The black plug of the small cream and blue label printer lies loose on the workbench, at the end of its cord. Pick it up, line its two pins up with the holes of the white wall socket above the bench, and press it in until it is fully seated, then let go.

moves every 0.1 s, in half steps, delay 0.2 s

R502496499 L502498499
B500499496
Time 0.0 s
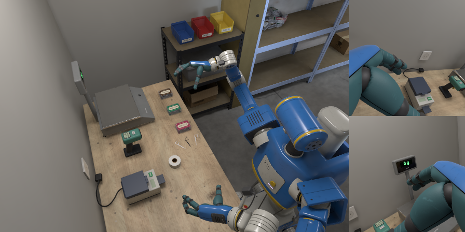C549 R505693476438551440423475558096t515488623i521606624m504606625e581745530 L515695336480552583595491528096t515512623i521394624m504394625e588738279

B500495484
R504498501 B500489468
L502496507 B499484453
B499481441
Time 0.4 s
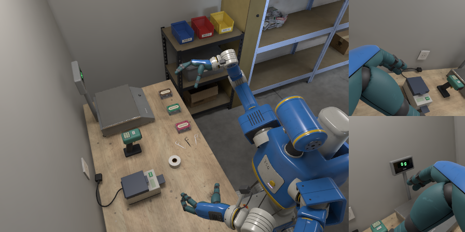C549 R508692482436551443425474561096t515488623i521606624m504606625e586744534 L512695341484552584597491524096t515512623i521394624m504394625e582738283

B499478433
B499476428
B498476427
B498479431
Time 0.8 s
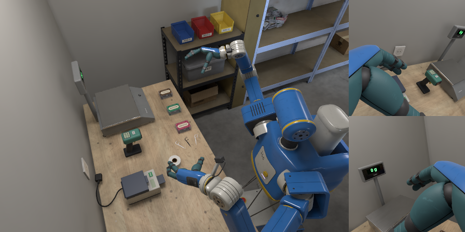C549 R522693514426551456438475574096t515488623i521606624m504606625e608745549 L500695375500552585599490506096t515512623i521394624m504394625e558738304

B499481440
B499484450
B499489465
B500495481
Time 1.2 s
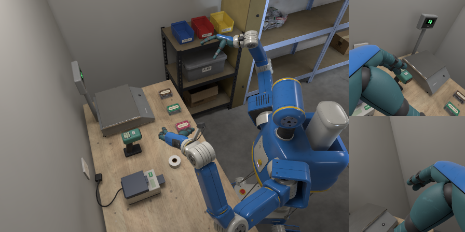C549 R542693541419551469452475584096t515488623i521606624m504606625e632745559 L495695409515553584599491488096t515512623i521394624m504394625e539738327

B501498490
B504497484
B508494469
B512491454
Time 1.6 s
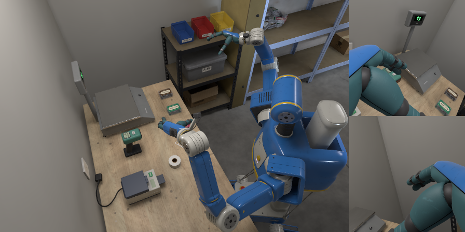C549 R547693546418551474457474586096t515488623i521606624m504606625e639744561 L494695415520552583598491483096t515512623i521394624m504394625e534738333

B515488442
B517486433
B518486428
B518486427
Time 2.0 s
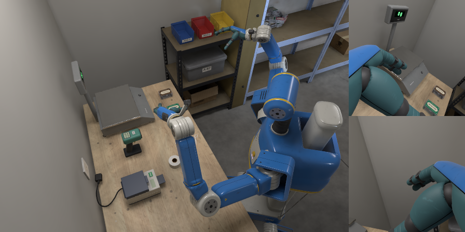C549 R565693566415551490473475593096t515488623i521606624m504606625e655744563 L488695448535552578593490465096t515512623i521394624m504394625e515738355

B517487431
B515488437
B512490448
B509493462
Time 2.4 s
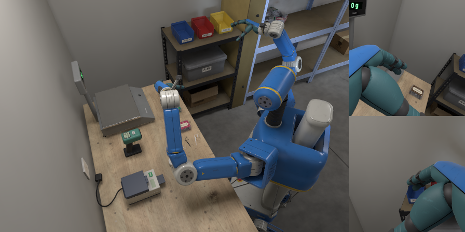C549 R587693583414551506492475596096t515488623i521606624m504606625e676745562 L489695482549552570585490447096t515512623i521394624m504394625e497738386

B505496479
hold
hold
hold
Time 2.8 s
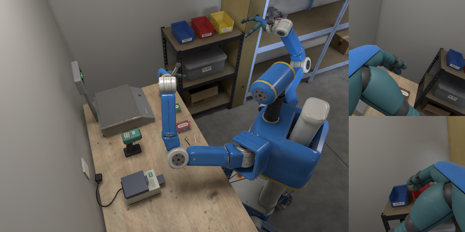C549 R595693587415551511497475597096t515488623i521606624m504606625e684744560 L491695491553552567582491443096t515512623i521394624m504394625e492738399

hold
hold
hold
hold
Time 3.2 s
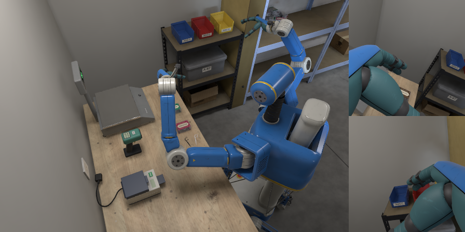C549 R594693586415551511497475597096t515488623i521606624m504606625e684744560 L491695490553552567582491443096t515512623i521394624m504394625e492738398

hold
hold
L492498490t500490501i500510501m500511500
L484500482t500489501i500512501m500512500
L470504470503498505500t500486501i500513500m500512500
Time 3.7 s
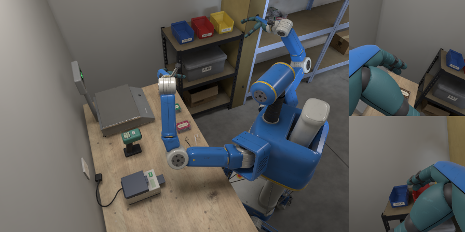C549 R594693586415551511497475597096t515488623i521606624m504606625e684744560 L490695490553552567582491443096t515510624i521398625m504397625e492738398

L461506459504496509500t500488500i500511500m500512500
L449510448508494517500t500495500i500503500m500502500
L445514441511492523500t501478499i500514500m500508499
L445516441513490532500t500494500i500504500m500502500
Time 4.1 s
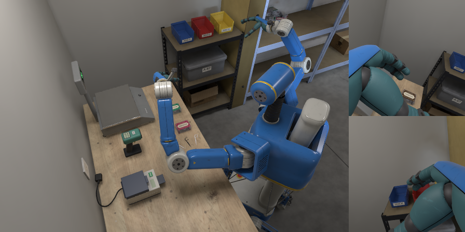C549 R594693586415551511497475597096t515488623i521606624m504606625e684744560 L483696484548553569583497445068t515494625i521412625m504411625e493741393

L448516444512490536500t501476497i500516499m500511499
L451516448509488537500t499507500i500496500m500502500
L453520449507488539500i500495500
L453520449504490540500
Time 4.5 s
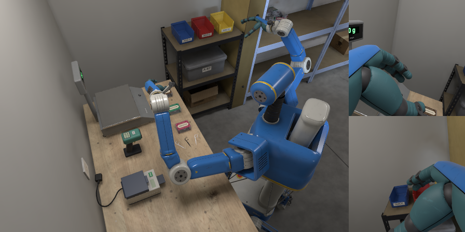C549 R594693586415551511497475597096t515488623i521606624m504606625e684744560 L471700473530557577585520451041t516477624i521424625m504419625e495748382

L453522449502490540500
L451524450498490539500
L451528450496490538500
L451528448494492540500
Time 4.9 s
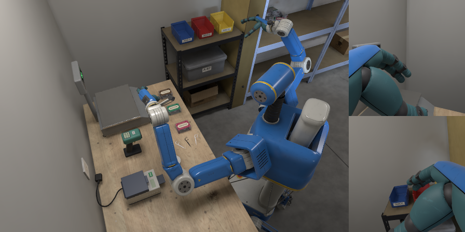C549 R594693586415551511497475597096t515488623i521606624m504606625e684744560 L461705464508561579579544458059t515490624i521416625m504416625e498756373

L451530448490492539500
L451532450486492538500
L452532453485492535500
L450534452483492535500
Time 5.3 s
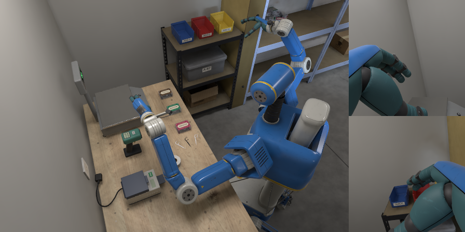C549 R594693586415551511497475597096t515488623i521606624m504606625e684744560 L449713453485566574566562458059t515490624i521416625m504416625e501762367

L451536450481492534500
L451538450477494533500
L450538452473494532500
L450540454472494530500
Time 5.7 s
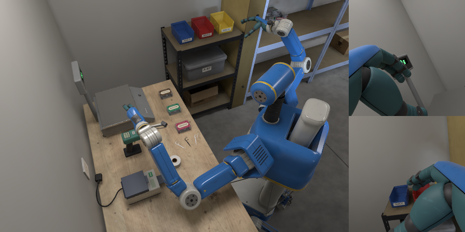C549 R594693586415551511497475597096t515488623i521606624m504606625e684744560 L439719444468569565554570453059t515490624i521416625m504416625e504766363

L450542454470494528500
L450544454467494525500
L452544455465496522500
L452546455463496517500
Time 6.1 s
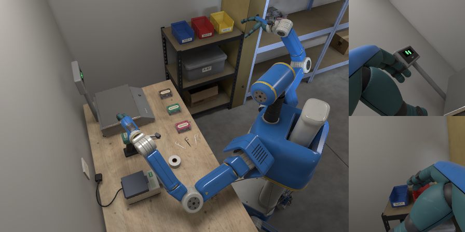C549 R594693586415551511497475597096t515488623i521606624m504606625e684744560 L428728435452573549543568441059t515490624i521416625m504416625e506768360

L451548457463496515500
L451546459462496513500
L453548459461498509500
L454548462460498504500
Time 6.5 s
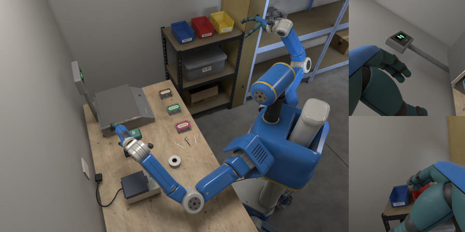C549 R594693586415551511497475597096t515488623i521606624m504606625e684744560 L418738425443577529537556426059t515490624i521416625m504416625e507766360

L456550462458498502500
L457552464459500498500
L457550466460500494500
L460550469461500490500
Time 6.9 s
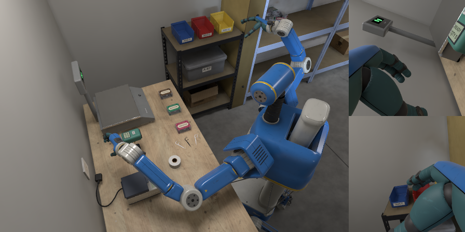C549 R594693586415551511497475597096t515488623i521606624m504606625e684744560 L407751416442581504537530412059t515490624i521416625m504416625e504762362

L462550472462502486500
L463552474465502483500
L465552477469502482500
L470552478479502486500
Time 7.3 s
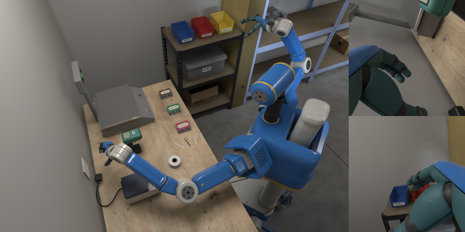C549 R594693586415551511497475597096t515488623i521606624m504606625e684744560 L399762410450585484538504407059t515490624i521416625m504416625e499757370

L478550482488502491500
L485540486
L492526492
L497512495
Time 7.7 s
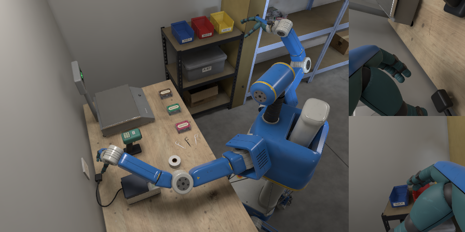C549 R594693586415551511497475597096t515488623i521606624m504606625e684744560 L395771406455587477537494407059t515490624i521416625m504416625e496756377

L500504498
hold
hold
hold
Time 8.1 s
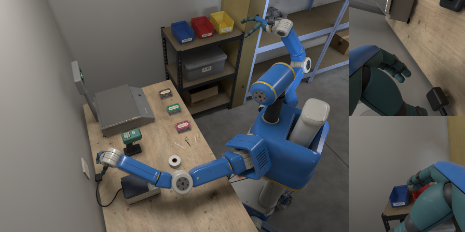C549 R594693586415551511497475597096t515488623i521606624m504606625e684744560 L395773406455586477537495407059t515490624i521416625m504416625e496757377

hold
L502496499
L504494499
hold
L502494499
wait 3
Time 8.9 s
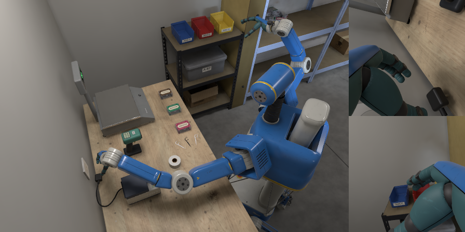C549 R594693586415551511497475597096t515488623i521606624m504606625e684744560 L395772406455586477537495407059t515490624i521416625m504416625e496756376

L500504498
L497514497
L491530494
L488542491
L486548490
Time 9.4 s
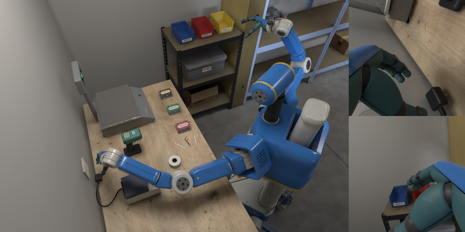C549 R594693586415551511497475597096t515488623i521606624m504606625e684744560 L394775405455586477537495407059t515490624i521416625m504416625e496758377

L486544490
L488538491
L492532492
L493524494
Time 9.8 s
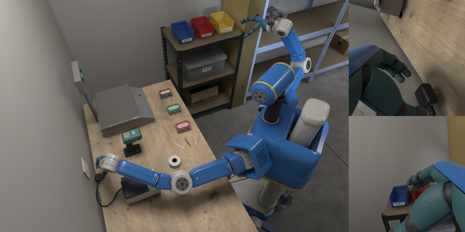C549 R594693586415551511497475597096t515488623i521606624m504606625e684744560 L391785404455587477537495407059t515490624i521416625m504416625e496761378

L495518495
L497508497
hold
hold
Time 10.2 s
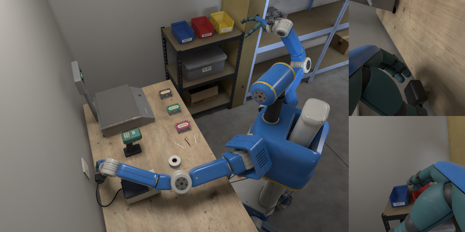C549 R594693586415551511497475597096t515488623i521606624m504606625e684744560 L389789403455586477537495407059t515490624i521416625m504416625e496762380

hold
Lt500494500i500505500m500505500
hold
Li500505500m500505500
Lt500496500i500505500m500505500
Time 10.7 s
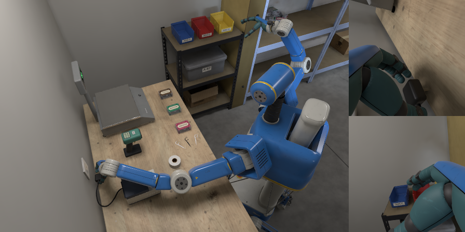C549 R594693586415551511497475597096t515488623i521606624m504606625e684744560 L389789403455586477537495407052t515486625i521420625m504420625e496762380

Lt500496500i500505500m500504500
Lt500496500i500505500m500504500
Lt500496500i500505500m500504500
Lt500496500i500506500m500504500
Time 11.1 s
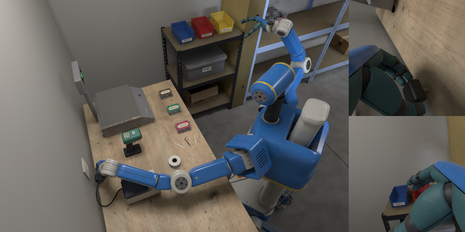C549 R594693586415551511497475597096t515488623i521606624m504606625e684744560 L389789403455586477537495407041t515481625i521426626m504425625e496762380

Lt500501500i500506500m500499500
Lt501495499i500503499m500501500
Lt501484497i500508498m500504499
Lt502474493i499514496m500508498
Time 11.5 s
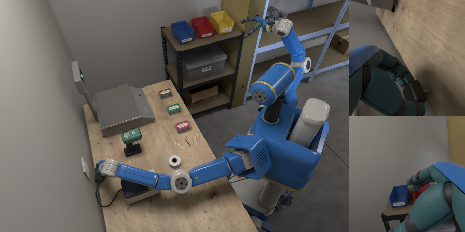C549 R594693586415551511497475597096t515488623i521606624m504606625e684744560 L389789403455586477537495407038t515481624i521429626m504426625e496762380

Lt502473493i499516496m500508498
Lt503473493i499518495m500510497
hold
hold
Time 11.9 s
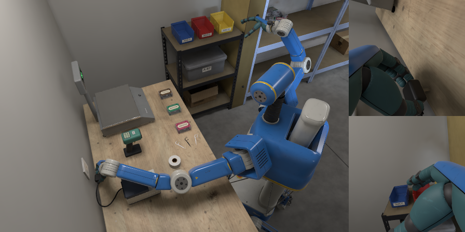C549 R594693586415551511497475597096t515488623i521606624m504606625e684744560 L389789403455586477537495407036t515479624i521429625m504427625e496762380

hold
L506488501
L512478503498502500500
L517466504493506504500
L521460505485510509500
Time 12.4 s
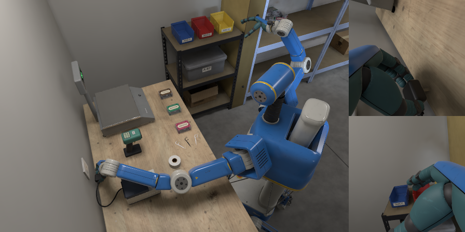C549 R594693586415551511497475597096t515488623i521606624m504606625e684744560 L390788403455586477536494407036t515479624i521430625m504427625e496762379

L524460504476516513500
L524466504469524517500
L522468503462528519500
L522470503457532522500t501474492e512488468
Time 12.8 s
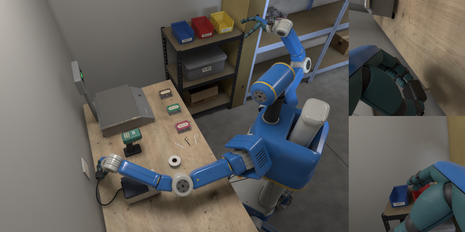C549 R594693586415551511497475597096t515488623i521606624m504606625e684744560 L393781404448580471529485406036t516479624i521430625m504427625e498761374

L522468502455532522500
L523470500455532524500
L519472499457532524500
L517472498457534524500
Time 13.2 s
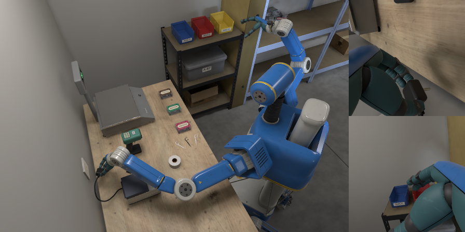C549 R594693586415551511497475597096t515488623i521606624m504606625e684745560 L397775404428559463512458410035t516479624i521429625m504427625e501759367

L516476496455532522500
L516476496455532522500
L514476493455532524500t499474493
L510476492455532524500
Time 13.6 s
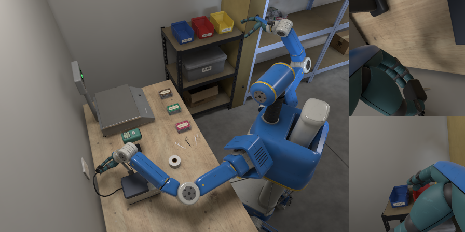C549 R594693586415551511497475597096t515488623i521606624m504606625e684744560 L399770404414538466503437423035t516479624i521429625m504428625e505757361

L509480490455532524500
L506482491455532524500
L502482490455532524500
L501482490455532524500
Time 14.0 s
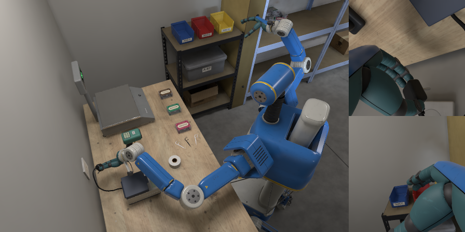C549 R594693586415551511497475597096t515488623i521606624m504606625e684744560 L400766403404515478500416445035t516479624i521429625m504428625e509754355

L499484487458530520500
L497486489462528519500
L494488490469524517500t498474493
L494490492474520514500
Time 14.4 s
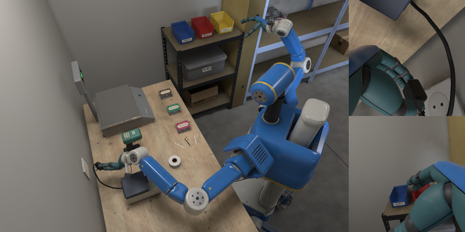C549 R594693586415551511497475597096t515488623i521606624m504606625e684744560 L399763402400496497504404472035t516479624i521429625m504427625e513751350

L494490492481514510500
L493490494488508507500
L495490497493504504500
hold
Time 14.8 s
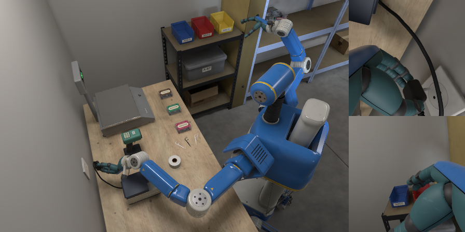C549 R594693586415551511497475597096t515488623i521606624m504606625e684744560 L398761401401488511510401486035t515478624i521429625m504427625e514749349

hold
hold
hold
hold
L504492501
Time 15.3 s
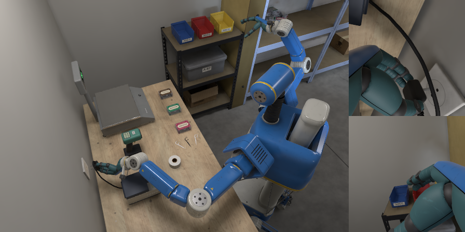C549 R594693586415551511497475597096t515488623i521606624m504606625e684744560 L397761400402487512511401488035t515478624i521429625m504427625e514749349

hold
hold
L502494500
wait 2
L494494499500502500500
L489492495500504502500
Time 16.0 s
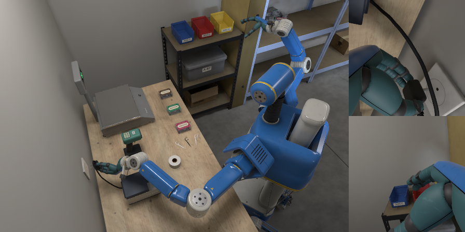C549 R594693586415551511497475597096t515488623i521606624m504606625e684744560 L397761400402487512511401488035t515478624i521429625m504427625e514749349

L485492494500504502500
L485494494
L485494494
L487494495
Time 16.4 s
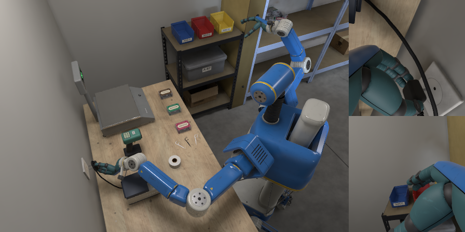C549 R594693586415551511497475597096t515488623i521606624m504606625e684744560 L395760400402487514512401488035t514478624i521429625m504427625e513750350

L489494495
L489494495
L487494495
L487494495
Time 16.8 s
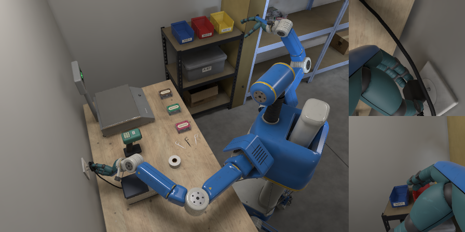C549 R594693586415551511497475597096t515488623i521606624m504606625e684744560 L391760398402487514512401488035t514478624i521429625m504427625e512751352

L487494495
L489496495
hold
hold
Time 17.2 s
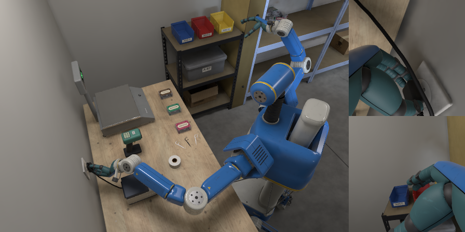C549 R594693586415551511497475597096t515488623i521606624m504606625e684744560 L389760397402487514512401488035t514478624i521429625m504427625e510752353

hold
L496496499t501470490i500522493m501512496
Lt504455480i499531488m501518494
L494498499t504452477i499533486m501519493
L492498498t505451476i501535485m501520493
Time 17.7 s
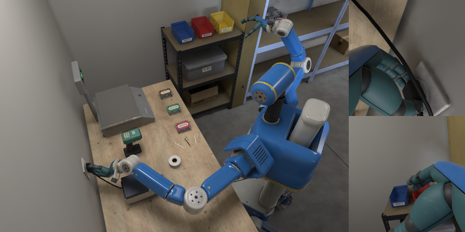C549 R594693586415551511497475597096t515488623i521606624m504606625e684744560 L389760397402486514512401488035t514478624i521429625m504427625e510752353

L492500500
L488502499
L484504496
L481506495
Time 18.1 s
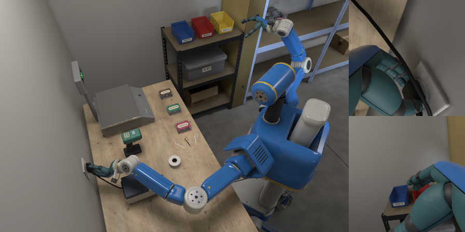C549 R595693586414551511497475597096t515488623i521606624m504606625e684744560 L389760397402486514512401488034t514477624i521430625m505427625e510753353

L475508494498500500500t508451475
L471512493
L465514491
L462518488
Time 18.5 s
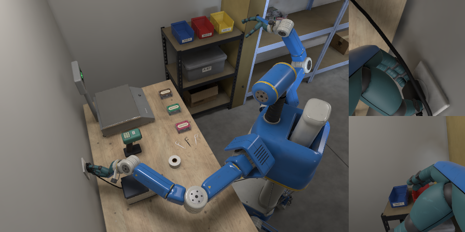C549 R596693586414550511497475597096t515488623i521606624m504606625e684744560 L388760397402486515512402488034t514478624i521430625m505428625e510754354

L458520487
L454522486
L450524485
L448524485
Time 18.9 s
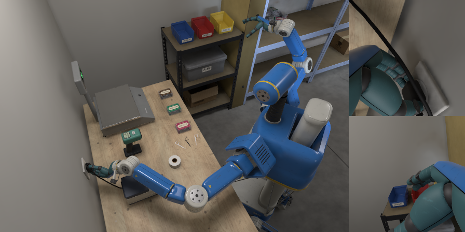C549 R598693586414550511497475597096t515488623i521606624m504606625e684744561 L388761397402485516513402487034t514480624i521432624m505430624e509755355

L448524485
hold
hold
L458516487
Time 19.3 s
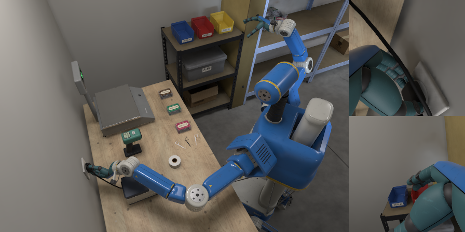C549 R598693586414550511497475597096t515488623i521606624m504606625e683744561 L388761397403484516514402487034t513481624i521433624m505431624e509755355

L467512492
L477506494
L484500496
L490498498
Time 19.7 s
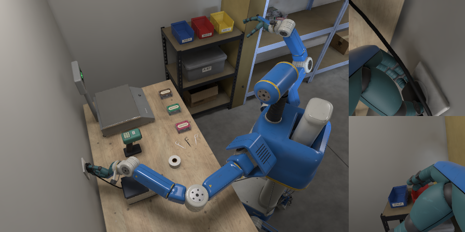C549 R596693586414550511497475597096t515488623i521606624m504606625e683744561 L388761397402485515513402487034t514481624i521433624m505431624e509754354

L494494499
L496494499
L498492500
hold
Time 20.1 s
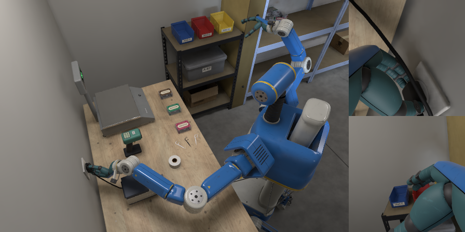C549 R594693586415551511497475597096t515488623i521606624m504606625e683744560 L388761397402486515512401488034t515480624i521432624m505430624e510753353

hold
hold
L498496500t502472492i499517495m500509497
Lt500501500i500501500m500501500
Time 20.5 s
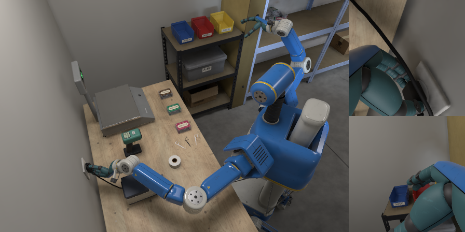C549 R594693586415551511497475597096t515488623i521606624m504606625e683744560 L388761397402487514512401488034t515480624i521432625m505430624e510753353

Lt500502500i500498500m500498500
Lt500504500i500496500m500496500
Lt500509499i500490500m500490500
L500496500t500515500i500483500m499482500
Lt500512500i500487500m499488500
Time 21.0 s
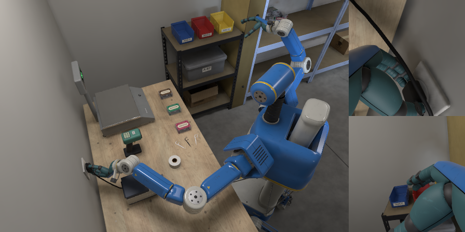C549 R594693586415551511497475597096t515488623i521606624m504606625e684744560 L388760397402486514512401488045t515485624i521426625m505424625e510753354

Lt500503500i500494500m499496500
Lt501499500
Lt501498500i500501500
hold
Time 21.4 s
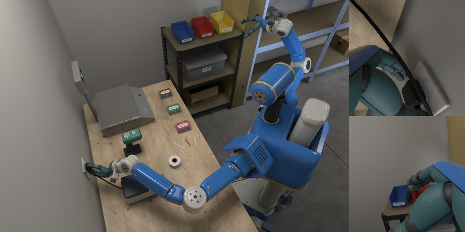C549 R594693586415551511497475597096t515488623i521606624m504606625e684744560 L388760397402487514512401488065t515493624i521414625m504414625e510753354

hold
Lt500499501
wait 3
L506496500
L514496501
L527494507
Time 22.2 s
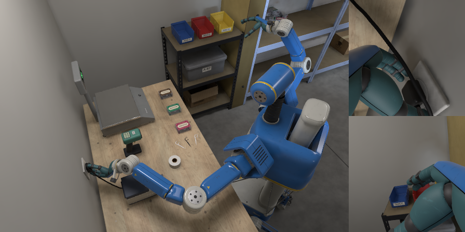C549 R594693586415551511497475597096t515488623i521606624m504606625e684744560 L388760397402487514512401488063t515492625i521415625m504414625e510753354

L543492511
L558486517
L571476520
L579468522
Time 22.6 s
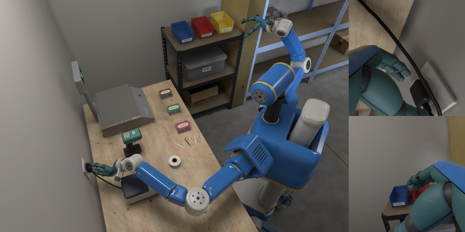C549 R594693586415551511497475597096t515488623i521606624m504606625e684744560 L397759400402486514512401488063t515492625i521415625m504414625e514749349

L581462523
L571462520
L558462517
L542470513
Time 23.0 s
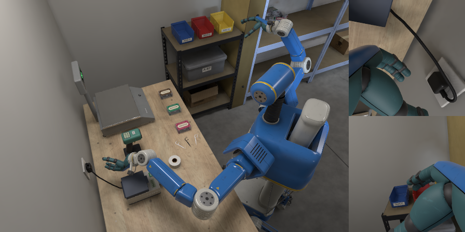C549 R594693586415551511497475597096t515488623i521606624m504606625e684744560 L410753404402486514512401488063t515492625i521415625m504414625e522739344

L529476509
L519486505
hold
L504496499
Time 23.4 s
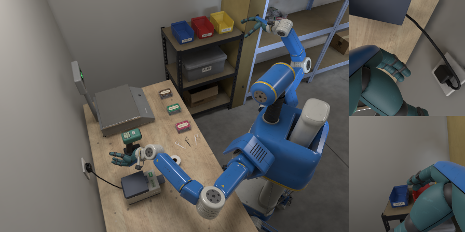C549 R594693586415551511497475597096t515488623i521606624m504606625e684744560 L417749406402487514512401488063t515492625i521415625m504414625e525733343

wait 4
L501498496
hold
L500498498
hold
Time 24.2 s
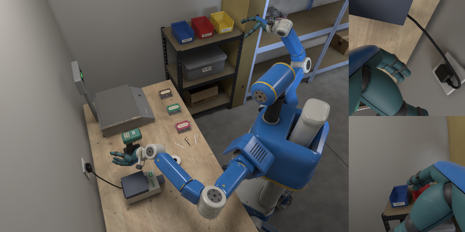C549 R594693586415551511497475597096t515488623i521606624m504606625e684744560 L417749406402487514512401488063t515492625i521415625m504414625e526732343

hold
hold
hold
hold
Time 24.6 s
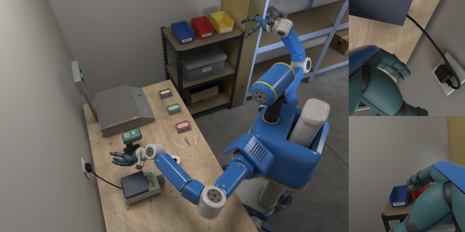C549 R594693586415551511497475597096t515488623i521606624m504606625e684744560 L417749406402487514512401488063t515492625i521415625m504414625e526732343

hold
hold
hold
hold
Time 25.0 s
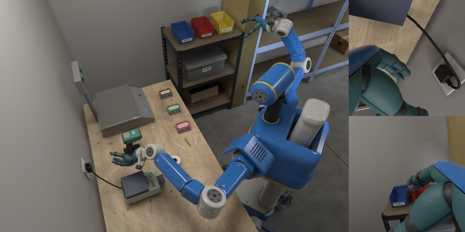C549 R594693586415551511497475597096t515488623i521606624m504606625e684744560 L417749406402487514512401488063t515492625i521415625m504414625e526733343

hold
hold
hold
hold
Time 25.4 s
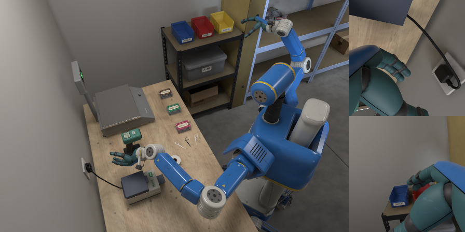C549 R594693586415551511497475597096t515488623i521606624m504606625e684744560 L417749406402487514512401488063t515492625i521415625m504414625e526733343

done
